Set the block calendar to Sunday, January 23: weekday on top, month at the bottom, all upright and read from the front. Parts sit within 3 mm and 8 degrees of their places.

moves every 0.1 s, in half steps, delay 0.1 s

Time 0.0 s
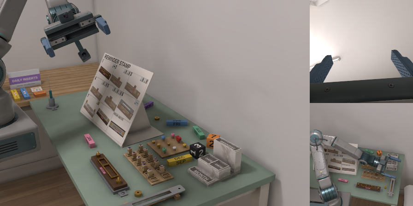C521 R459530422534506406590470531110e398491546

hold
B505500500
B518500500
B533500500
B542500500
B539500500
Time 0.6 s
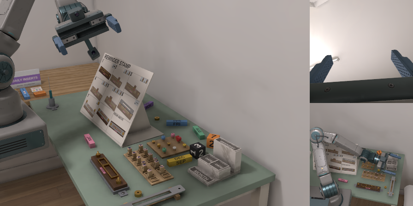C521 R469530429535506406590470531110e408491553

B527500500
hold
hold
hold
hold
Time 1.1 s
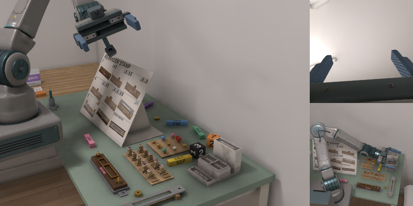C521 R474530433534506406590470531110e413491557

hold
hold
R517536513520498497460
R539574528540494492460
R554598539553494489460
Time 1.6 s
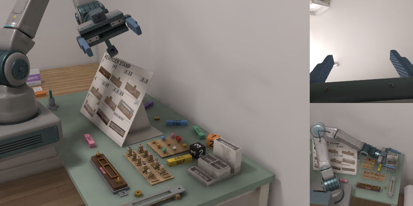C521 R478538436537518409589463528074e413490556

R558608545561496487477
R563610553563498487500e568562540
R563608559561500487500e580580546
R563602563559504489500e571572530
R561598565559508489500e556548509
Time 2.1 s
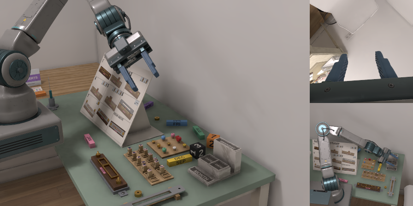C521 R495567450542558431583444503051e429505563

R562592571555514491500e546538500
R564588576551516491500e540536498
R564582580549520491500e538540500
R564576582546522492500
R564572586542524496500
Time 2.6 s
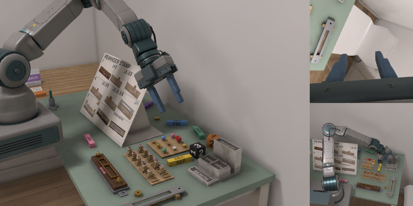C521 R510588468540580455575443466051e439514564

R563570587540526500500
R561568589540528504500
R559568589538528508500
R557566593535524514500
R553566597535522522500
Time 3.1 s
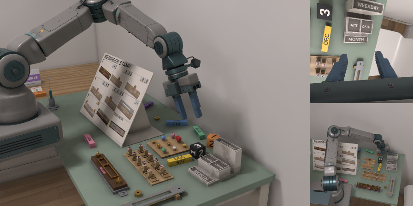C521 R527607492528593478564465432051e448527564

R545566597532520532500
R539566592528516536500
R527566566521510525500
R512564535511504513500
R503540512506502504500
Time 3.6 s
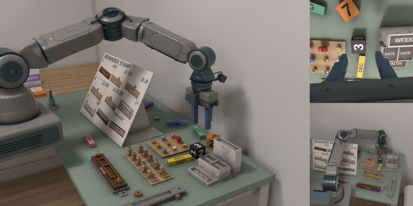C521 R537626514501600499557498418051e461542556

hold
hold
R500498500
hold
hold
R494516496500504500500
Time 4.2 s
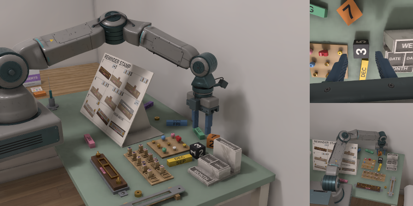C521 R537629515500600500557500418051e462545555

R488534493500508500500
R486552493500510500500
R488558493500508500500
R492560496
R498554500
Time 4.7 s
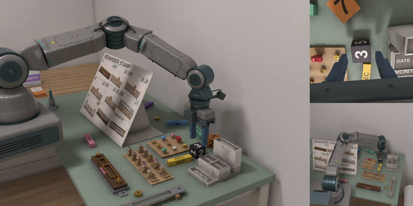C521 R534641513500600500551500414051e463550556

R500542500
R500532500
R500516500
hold
hold
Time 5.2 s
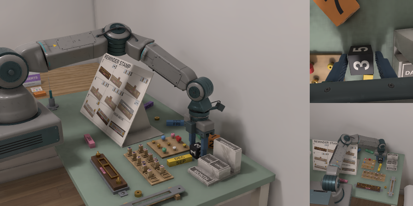C521 R534649513500600500552500414051e465555555

R500500498500500500478
hold
hold
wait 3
R500474500
R500448500500496500500
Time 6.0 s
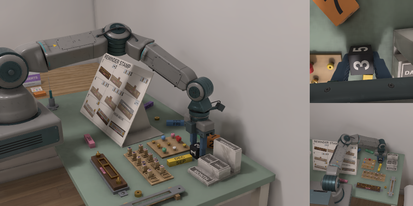C521 R534649513500600500552500414039e465555555

R500440498500478498500
R500452494500458498500
R502476494502444498500e498482496
R504500496502440498500e502494492
R508512502500440496500
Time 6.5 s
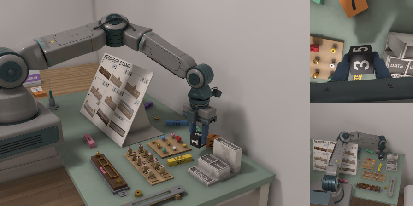C521 R534638512501600501573500431039e463548555

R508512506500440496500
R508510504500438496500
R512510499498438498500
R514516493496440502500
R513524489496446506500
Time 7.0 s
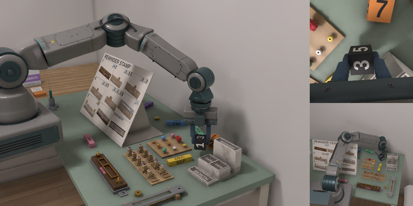C521 R537641513502600501599498487039e465548551

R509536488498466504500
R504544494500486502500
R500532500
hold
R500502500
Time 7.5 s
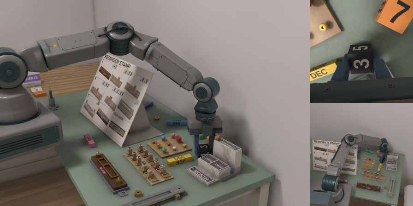C521 R539649511499600500600501509039e468553548

hold
R500502500500500500523
hold
hold
hold
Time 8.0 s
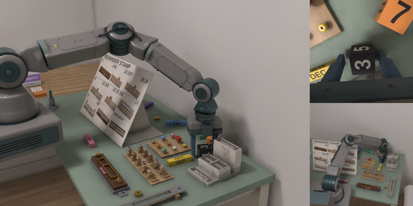C521 R538650511500600500600500509062e468554548

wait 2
R500472500
R498442500500502498500
R484428497500518492500
R468436496505534486500
R458462494507548480500
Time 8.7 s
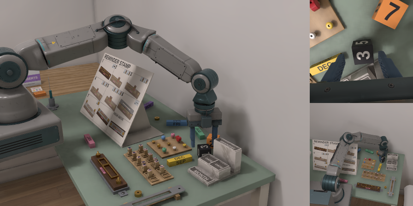C521 R537640511502600500600498504062e465546550

R456490494509554476500
R466504494513556477500
R478504495515558479496e481478517
R488504495515558483500e485486513
R496502498517558483500e487486509
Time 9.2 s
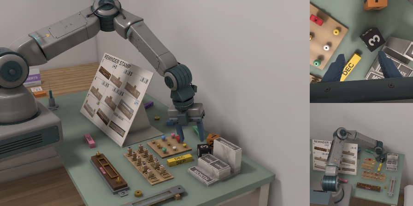C521 R528635509524597504587480455058e457533557

R500496500519556481500
R500492500521556481500
R498488502525554481500
R494484502527554481500
R494480502529552482500e486474499
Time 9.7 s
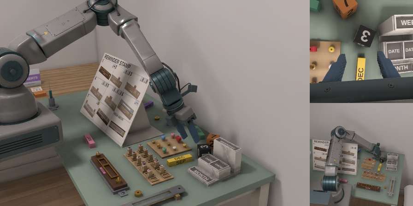C521 R528634509543590505548482414058e454528558

R496484504529548484500e488482503
R508506506523536487500
R520524505517524491500
R518522501508512494500
hold
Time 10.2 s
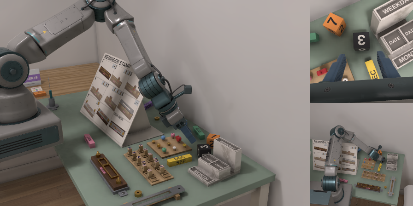C521 R529634510557582505509500400058e454527557

hold
hold
R514518503
R528536503500498500500
R538550502
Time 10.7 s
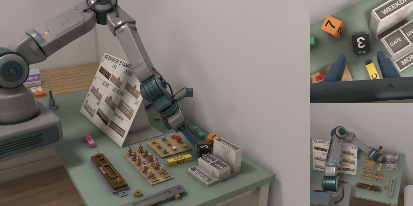C521 R531637510557582505509500400058e456531557

R540552502e528556494
R534546504
R524534503
R512518501
hold
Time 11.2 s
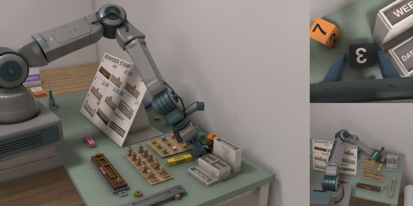C521 R539648511557582506510500400058e461540555

hold
R500498500500500500472
hold
hold
hold
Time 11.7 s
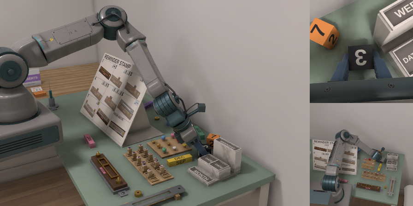C521 R540649511557582506510500400039e461541555

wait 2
R496470500500498500500
R490440497498494504500e482448495
R482422493491478514500e481432485
R476424491485460521500e483436477
R477438485483450525500e491454476
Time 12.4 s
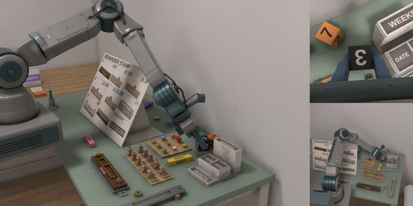C521 R537636510551585508521497402039e458528552

R479456483483444525500e501480478
R487468481483442519500
R493476480485440511500
R497482480486438503500
R501486478486436497500
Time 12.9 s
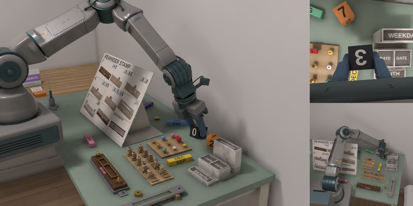C521 R534627506531594515564490424039e459525547

R503490476486436493500
R507492474486438491500
R509496476487438487500
R511496477487438485500
R511498475485438481500
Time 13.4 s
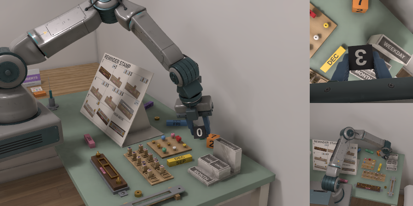C521 R535624500527594519594478474039e462524539

R511498475483438479500
R513500475483440479500e509504476
R513500477483440479500
R513502477483440477500
R513500477481440475500
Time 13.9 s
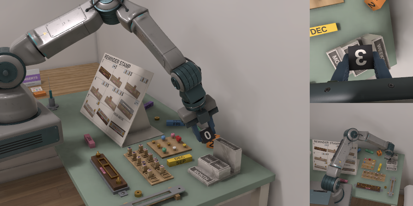C521 R538624493532592522587463532039e464524532

R513500477481440475500
R513500481481442475500
R513500481479442473500
R511498483478444469500
R511498485478444467500
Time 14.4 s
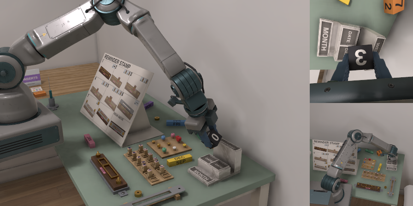C521 R542625487541588526540457581039e465523522

R511500487478446467500
R511500487476448467500e505504482
R511498491476448463500e505506484
R510498493474450461500
R510498493472454460500
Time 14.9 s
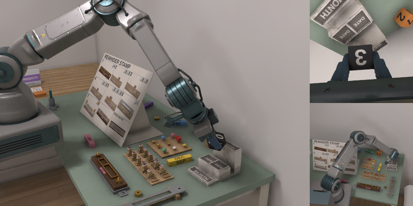C521 R545624484554578531484474595039e467524517

R510502495472454458500
R508510494472458460500
R506528492476468469500
R504542496483480479500
R502532498493490490500
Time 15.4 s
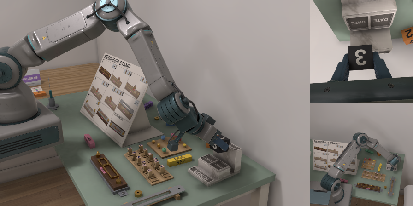C521 R547627482565567535449505586039e469528514

R502512500498496496500
R500500500
hold
R498502500
R498516500500502500500
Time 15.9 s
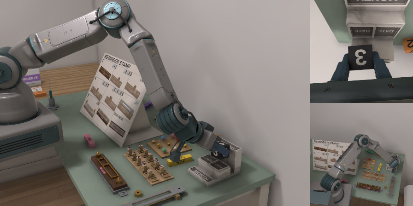C521 R548631482567565536446510583039e470532512

R498528500
R498530500
R498524498
R500516500
R500510500
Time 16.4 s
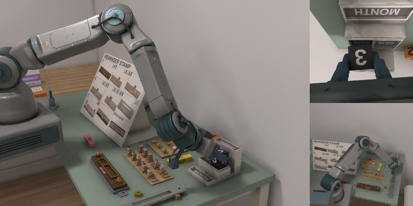C521 R547638481567565535446511584039e472537512

R500506502504502498500
R500504502508502498500
R500504500516500497500
R498506496522498495500
R500504496518500495500
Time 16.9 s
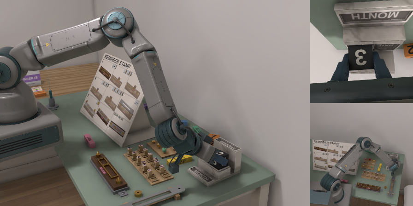C521 R547639482569561540447504585039e473538509

hold
hold
hold
R500500500500500500519
hold
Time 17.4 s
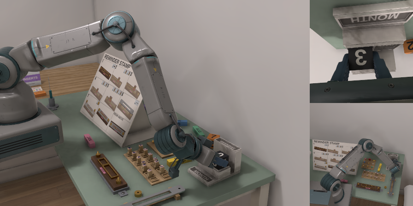C521 R547640481570557543447500585039e473540505

hold
hold
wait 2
R479482489
R457460480498500502500
R442444495495508512500
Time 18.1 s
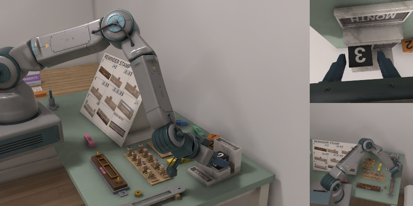C521 R544637480570557543447500585058e473539505

R438446527493520522500
R452464566490532530500
R475486595488540533510
R500504610490546532500
R516512615495550524500
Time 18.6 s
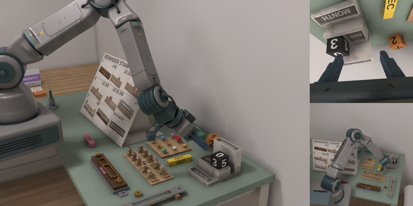C521 R534628497562576518475498597068e460516529

R526510612499550522500
R528508608501548522500
R522502579501536518500e489478483
R516494545501520510500
R513488527502512506500e498494498
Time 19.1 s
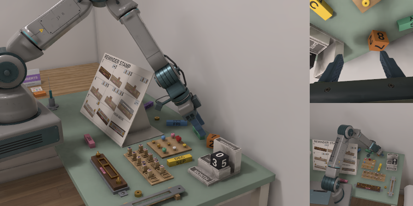C521 R539630520551586498511496599068e455511534

R507492522500512508500e494510540
R503498526499512510500
R501500522499512510500
R505494522500512508500
R505494522500512508500
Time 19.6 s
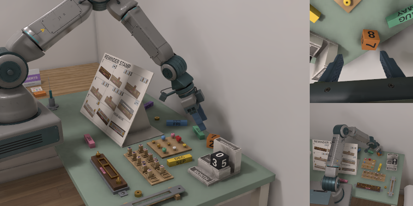C521 R541628525545589493521497598068e453515547

R505498524499512510500
R513516525499514510500
R523536525499514510500
R517532515500510508500
hold
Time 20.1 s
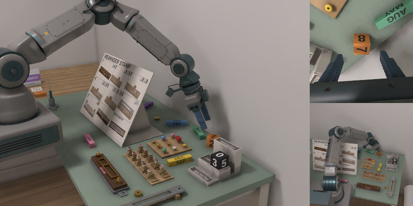C521 R545633532535593488533500595068e453531562

R500498500
hold
R502504500
R506520496500506500500
R514538493500512500500
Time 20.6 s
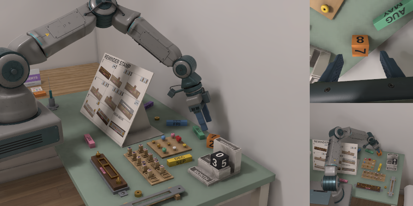C521 R545633532535593488533500594068e453531562

R523554491500514500500
R525560489500512500500
R521554489
R516540493
R508522496
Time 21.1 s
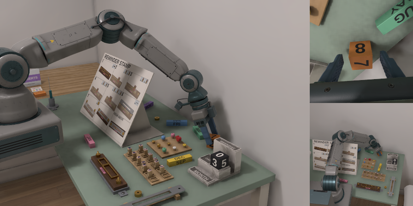C521 R551648530534593484542500591068e459547561

hold
hold
R500498500500500498461
hold
hold
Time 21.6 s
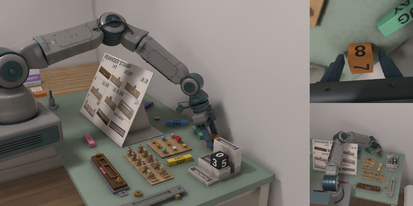C521 R551649530535593485542500591039e459547561

hold
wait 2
R498472500
R496440496500502496500
R493412478503508482500
R490408457506516468500
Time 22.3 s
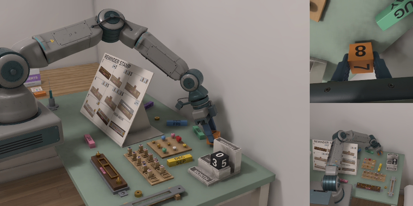C521 R551643529536592484542499591039e458543561

R491426447506518468500
R493450450505518476500
R494466456507516480500e499434436
R494468456507516480500e506422396
R487458435507524484500
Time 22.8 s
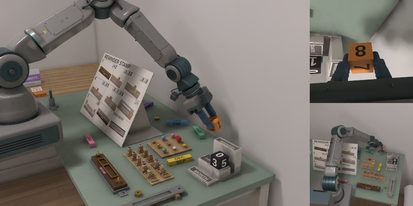C521 R549626517555582482553482583039e453521552

R477452409508534492500
R471474412508536504500
R476498431503534516500
R479514445499530526500
R480528455497524526500
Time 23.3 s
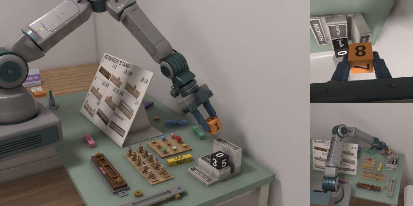C521 R543618497550582472573477564039e453519551

R484550467497518518500
R491548481497510510500
R496524494
hold
hold
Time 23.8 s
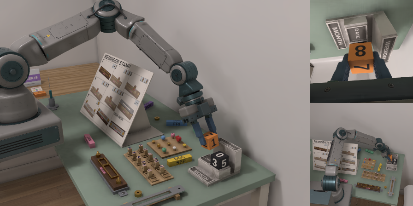C521 R540627490534587465584489553039e457535557

R500504500
R502516500
R502528500
R500536500
R500534500
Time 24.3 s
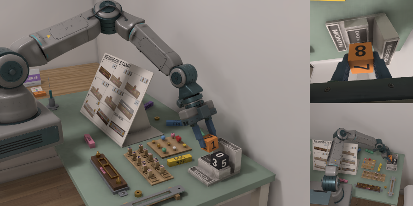C521 R540630490534587465584489553039e458537557

R500530502
R500524502
R500516500
R500510500
R498506500500500504500
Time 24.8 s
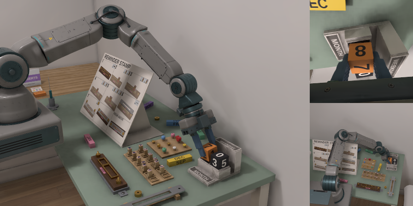C521 R540638490534587465584489553039e460541556

R498504500501500510500
R500506500505500518500
R502506498505500522500
R502504498503500516500
hold
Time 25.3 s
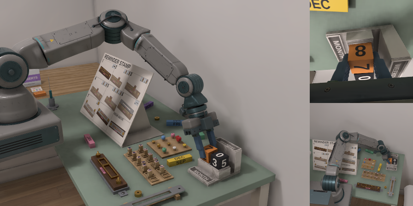C521 R540640490522592467585499553039e463546554

hold
hold
R500500500500500500510
R500500500500500500508
hold
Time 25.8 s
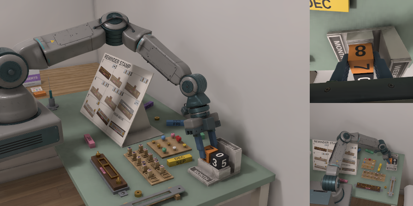C521 R540640490521592468585500553049e463546554

hold
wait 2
R494472508
R489442517
R484414533502504492500
R482402541505508480500
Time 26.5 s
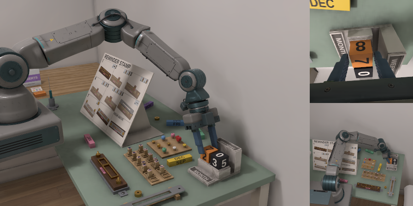C521 R539634492521592468585500553047e461542556

R485402551514514461500e431390524
R489414553521518445500
R492442540521518453500
R495466526516514469500
R501476522513510475500
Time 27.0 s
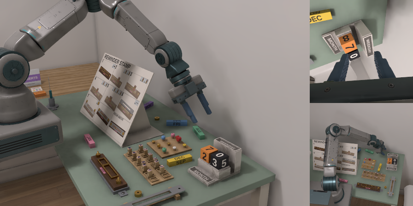C521 R535610504550583476584461538047e443512558

R499474522511508477500e476450469
R493474520511508477500e474482509
R494472540523516473500e466500540
R497458564538526466500e453504556
R496452578550532469500e448484535
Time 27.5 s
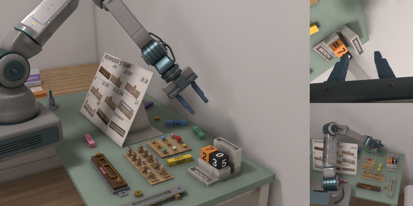C521 R535603513566573481575437520047e434506561

R495462588555536479500e456462498
R497476590558538493500
R499484592558538503500
R499486586551536511500
R500490578543532516500
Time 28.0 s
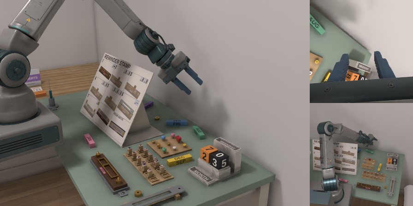C521 R533596536570572493564434460047e428493548

R500492570537532520500e527476405
R498498574539536524500
R492506584540540530500
R492512584538544532500
R490520580534546534500
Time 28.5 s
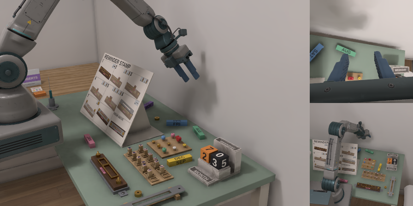C521 R532595557551586501553470421047e437492532

R484534575528548536500
R480546567522550537500
R473570553516550539500
R468592538510548539500
R465608526502542536500
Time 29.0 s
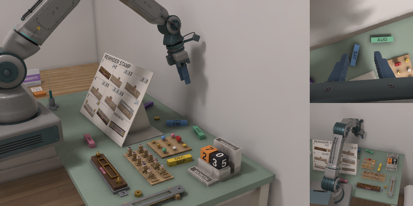C521 R528606573524597504519499402047e446503538

R465612516498536532500
R474600509497524522500
R486578503499514512500
R496542500
R500514498500500500500
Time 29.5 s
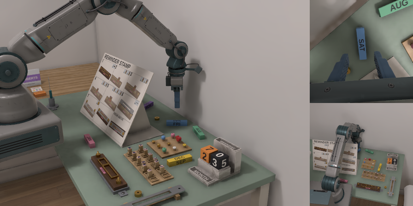C521 R520634578499600500490500401047e457522546

R500500500
hold
R500504500
R500522500
R498544500500498500500
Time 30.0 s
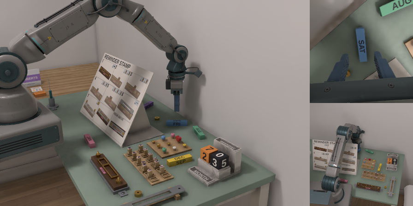C521 R520635578500600500490500400047e458523546

R498562500500496500500
R500566500
R500556500
R500542500
R500522500
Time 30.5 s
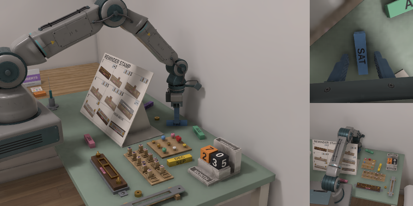C521 R520650578500600500492500400047e462533548

hold
hold
R500500500500500500463
R500500500
hold
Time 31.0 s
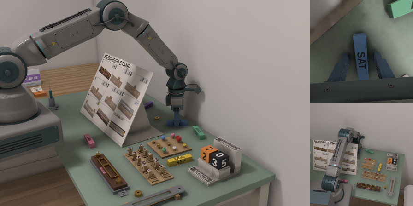C521 R520652578500600500492500400020e462533548

hold
hold
hold
R500472500
R502440496500498500500
R507410484498494500500
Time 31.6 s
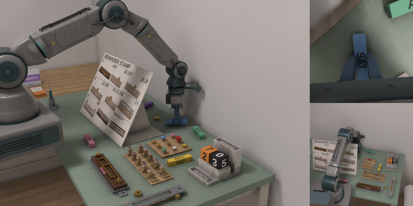C521 R520646578500600500493500400019e460529547

R514396471494490500500
R526390457492486498500
R533394446490482497500
R538404434488472497500e490460459
R538418428488460497500
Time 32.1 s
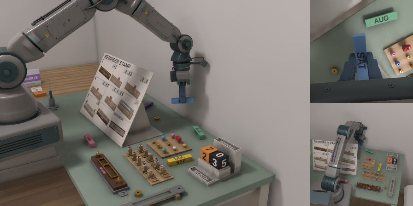C521 R526621567502600494505494400019e456517542

R538446426490448497500
R536474430492442500500
R534498434492438500500
R529512437492438498500
R525524441494438498500
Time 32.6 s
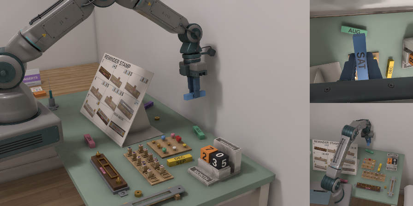C521 R536612547509599489558485420019e457512528

R525530445494438498500
R525530443494438500500
R523528441492438500500
R523522437492438500500
R525518435494438500500
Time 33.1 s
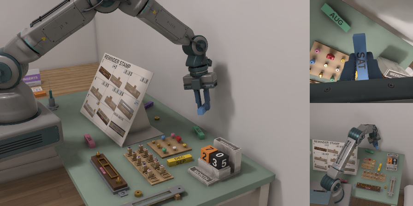C521 R542619533515598490590482460019e461514518

R526512429496438500500
R526504421496436500500
R529492413496436500500
R529482407498438500500
R529478401500438502500
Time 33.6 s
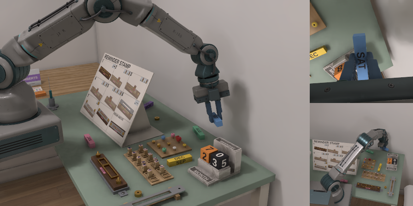C521 R549620512519598497597482518019e463518499

R529482401500442502500
R522508425500456500500
R512534457500474498500
R505530484500488500500
R502510496500496500500
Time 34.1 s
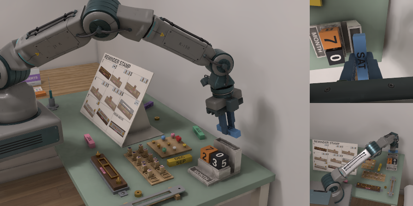C521 R555622493518598505583482554019e464528481

hold
R498500500
R498504500
R498518500
R496532502500502502500
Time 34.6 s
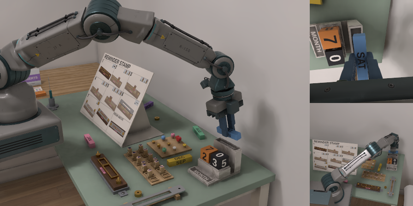C521 R555623493518598505582482554019e464528480

R498534502
R500526502
R500516500
R498510500
R498506500500500504500
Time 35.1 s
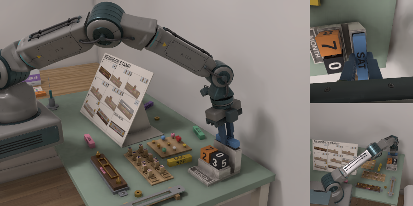C521 R554630493517598505583483553019e466532481

R496504500497500512500
R500508500493500522500
R502510502491500528500
R500508502495500520500
hold
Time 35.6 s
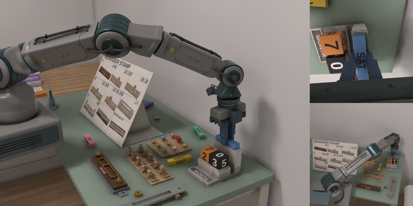C521 R554631493501600501584499554019e470540486

hold
R500502500498500500500
hold
hold
R500504500500500500519
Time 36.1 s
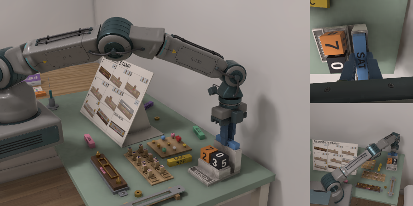C521 R554631493500600500584500554019e471543487

hold
hold
hold
hold
hold
R500472500
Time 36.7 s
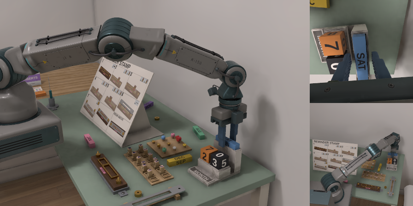C521 R554632493499600500584500554038e472543487

R498442504500502498500
R481422519500510492500
R460424538503520488500e453392487
R437444557505532484500
R420472572507540482540
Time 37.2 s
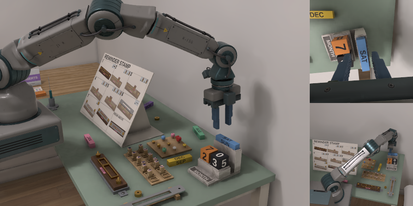C521 R549616499507600501589494544038e466528486

R412492579509544486540
R412500581511544491540
R418508572512540497537
R429512562512534499500
R456508536506520500500
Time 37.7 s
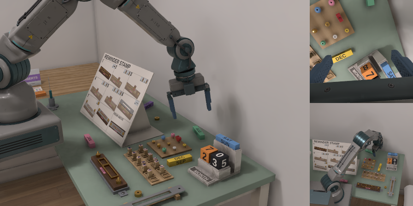C521 R526615519518598504598482506110e451503494

R485502513
hold
hold
R500500500502500500500 B499500500
B492500498
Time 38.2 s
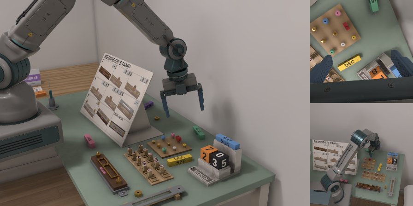C521 R523615522518598505598482500110e449500497

B480500494
B465500490
B453501487
B445501485
B441501484
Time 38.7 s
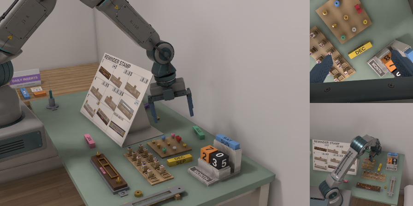C521 R508616505518598505598482496110e433500483

R498500500 B440501485
B443501485
R500500500 B451501487
B462500490
B475500495
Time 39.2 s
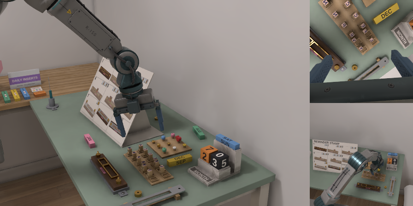C521 R484615482519598504598482491110e408500464

hold
hold
hold
hold
hold
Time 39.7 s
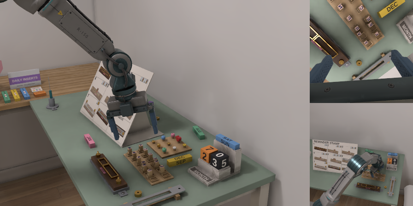C521 R482616481518598504598482491110e406500463

hold
hold
R471498529504514498500
R442496558510530494500
R423496579512540494500
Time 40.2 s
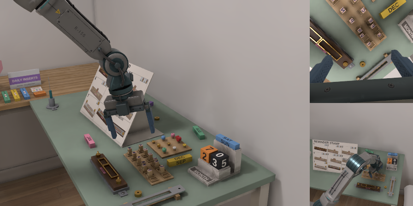C521 R476615487521598505596480480110e403496467

R415500585514544495500
R411506589516544495500
R409510592518546497500
R409514592520546501500
R409520589520544503500
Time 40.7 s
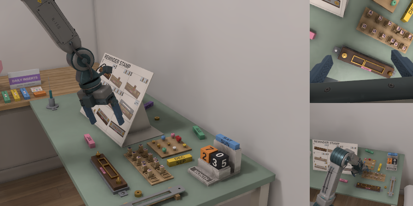C521 R455617508527596509581482443110e394488484

R411526587518544503500
R411532589518542501500
R415540589518542501500
R423546581518538503500
R452554562512528502500
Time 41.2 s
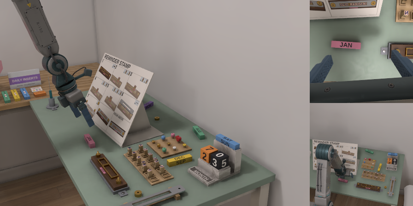C521 R432625532530594513551496414110e385487508

R481558539506516502500
R497540518
R500514504502500500500
hold
hold
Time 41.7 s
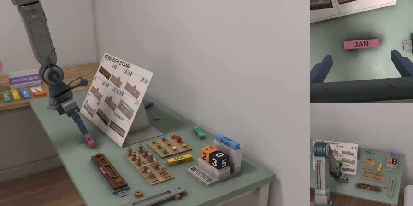C521 R428634539531594515542500409110e388494520

R508522504
R516544507
R524560511
R524562511
R518554509
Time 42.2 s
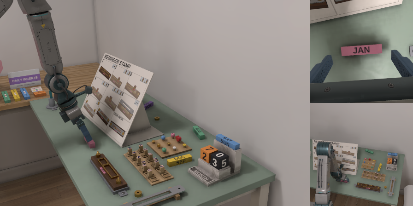C521 R432644540531594514542500409110e395501523

R512540506500502500500
R506520504
hold
hold
R500500498500500500468
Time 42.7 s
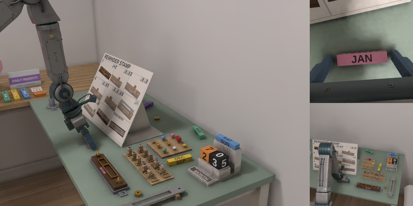C521 R434651542531594514542500409110e401509527

hold
R500500500
hold
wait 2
R498470498
R494442500500504502500
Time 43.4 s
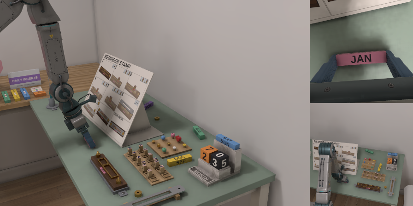C521 R434651542531594514542500409087e401509527

R484436513502524506500
R477450525502546510500
R473472535502558510500
R473490539500560510500
R475502537500562508500
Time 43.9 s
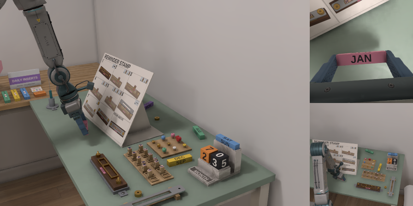C521 R429638547528596506508504400087e381500535

R475506537500562506500
R473508535498562502500
R475510537496562500500
R475510537496562498500
R477514535494562496500
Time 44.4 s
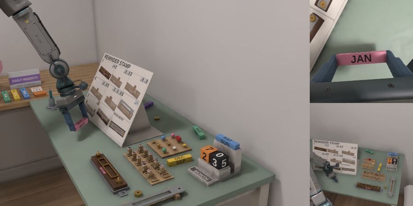C521 R422640557524597489452502412087e356513558

R477524531490560494500
R477536529490554492500
R485546521492536494500
R494550508496516496500
R500534500
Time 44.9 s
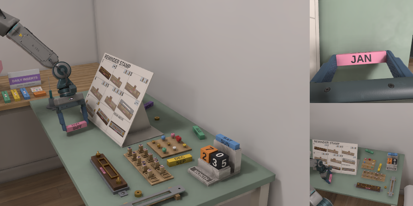C521 R417647565520594473420500441087e342531570

hold
hold
R500504500502502500523
hold
R502502498500500500500
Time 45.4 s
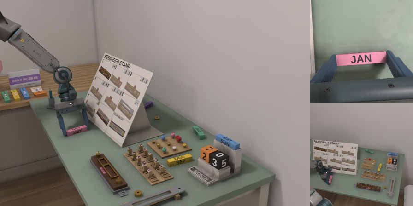C521 R417651565520594472418501443101e342535571

hold
hold
hold
R494472506
R490444512504500502500
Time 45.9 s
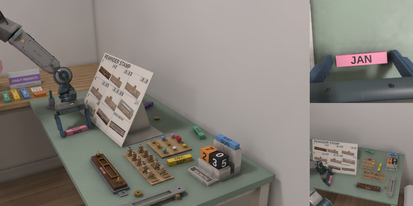C521 R417651565520594472418500443110e342535571

R496430504520500511500
R506436492537498523500
R519458477547498528500e627386413
R523480471549498530500e645416405
R525490467549498532500e652446398
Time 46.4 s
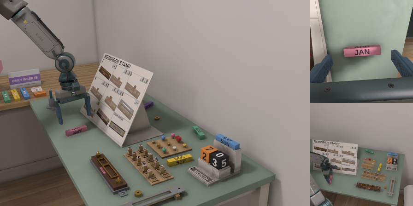C521 R418637562502600503418503442110e364508553

R527492463549500534500e646472400
R527494463551500536500e637500409
R527494465553498538500e631526417
R525496467554498542500e625550425
R521500469552498542500
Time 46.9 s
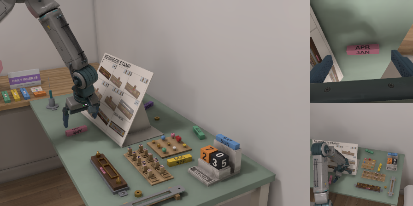C521 R425635553470583547418503443110e399510530

R507512486543498536500
R492526508531498527500
R487526517517498515500
R492512508506500506500
R498502502
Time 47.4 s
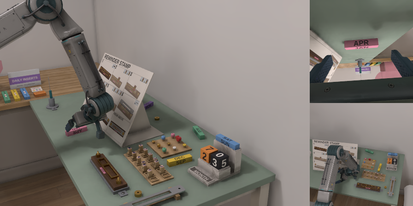C521 R425639553454562564419500442110e414523522

hold
hold
hold
R489514514
R479530531
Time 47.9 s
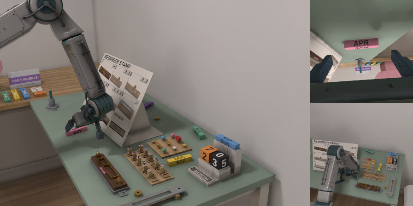C521 R424640554455562564418500442110e414524523

R472540541
R470540543
R475534535
R481526527
R491514514
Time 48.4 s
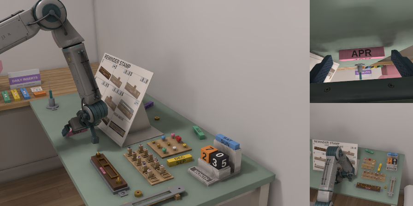C521 R418649563454562564418500442110e415529528

hold
hold
R500500500500500500468
hold
hold
hold
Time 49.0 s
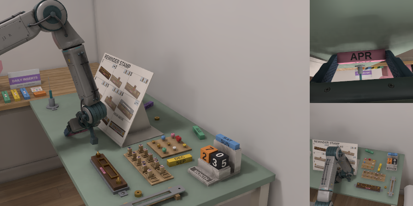C521 R417650565455562564418500442087e415531529

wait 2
R504472492500500498500e488476500
R513444483500498494500
R537432461495494478500
R560436438489490462500
R579450421482486449500
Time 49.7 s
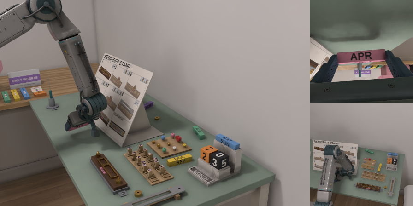C521 R423639559460568562420508440087e408517525

R589464413480484441500e457436484
R597474410480478439500
R601478410478474441500
R605484412480470447500
R605490412482466451500
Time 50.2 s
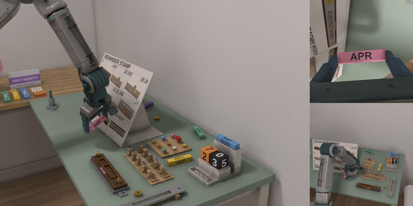C521 R445631538490589545441531425087e402506521

R605498414482462457500e523510477
R605502418482458461500e531520477
R607506422483456463500e539528470
R607508422485458467500e545534464
R607506424485460469500
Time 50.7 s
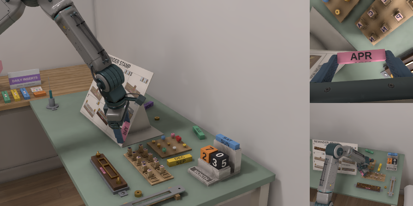C521 R473630515513594531486532406087e409509514

R607506426485460471500
R609504430485462471500
R611504430485466473500
R614502434485468475500e542558458
R614502436485470475500e542566456
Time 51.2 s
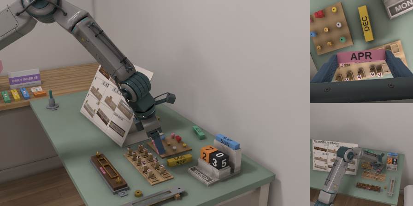C521 R505632494529593524531515406087e423524500

R614504438485472475500e540570450
R608510440487474474500e542580446
R578532457491480482500
R545550478496490490500
R520536493498496494500
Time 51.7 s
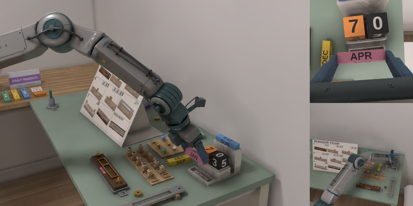C521 R530637479540589522553497415087e433544488

hold
hold
hold
hold
hold
R500514500
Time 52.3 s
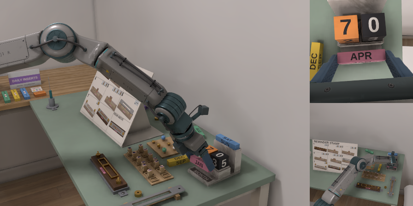C521 R532640479542588522554495416087e433545488

R502528500
R502530500
R502524500
R500516500
R500510500502500498500
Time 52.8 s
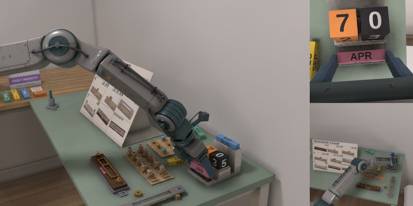C521 R532646479542588522554495416087e434550487

R498506502504500496500
R498504502508500492500
R498506502517500485500
R498506500523500481500
R498504500516500487500
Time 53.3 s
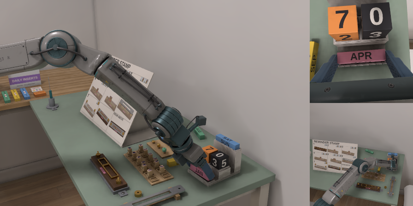C521 R532647479547584528554498416087e434548482

hold
hold
hold
R500502500502500500519
hold
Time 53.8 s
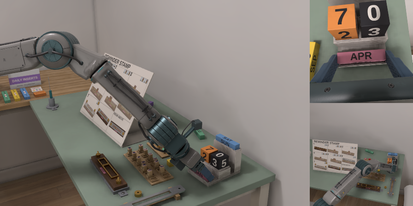C521 R532648479552579533553500415087e434547476

hold
hold
hold
hold
R486474491
R471446483
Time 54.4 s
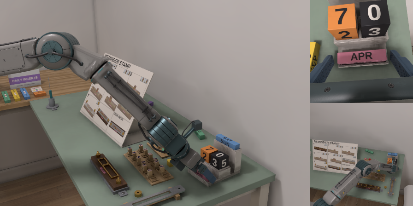C521 R532648479552578534553501415106e434547476

R465414477e474414501
R463398477498500502500
R471382481
R477378485
R484396489
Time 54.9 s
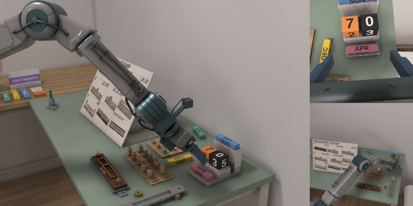C521 R524625474552579533553500415106e426525476

R488420492502498500500
R494454496
hold
hold
hold
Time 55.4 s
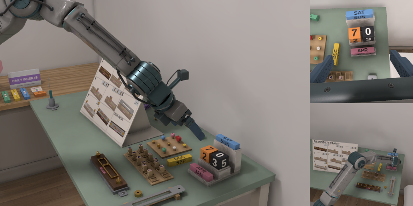C521 R521608472552578534554501416106e420514477

hold
hold
hold
hold
hold
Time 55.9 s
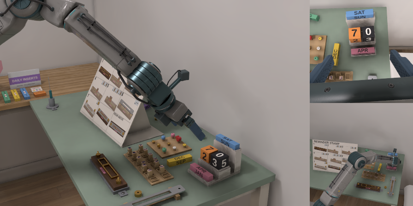C521 R521608472552579534554501416106e420515477

hold
hold
hold
hold
hold
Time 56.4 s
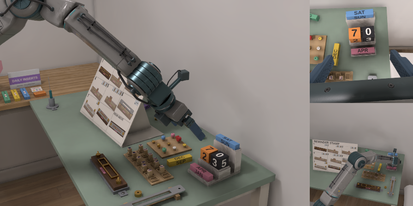C521 R521608472552579534554501416106e420515477

done
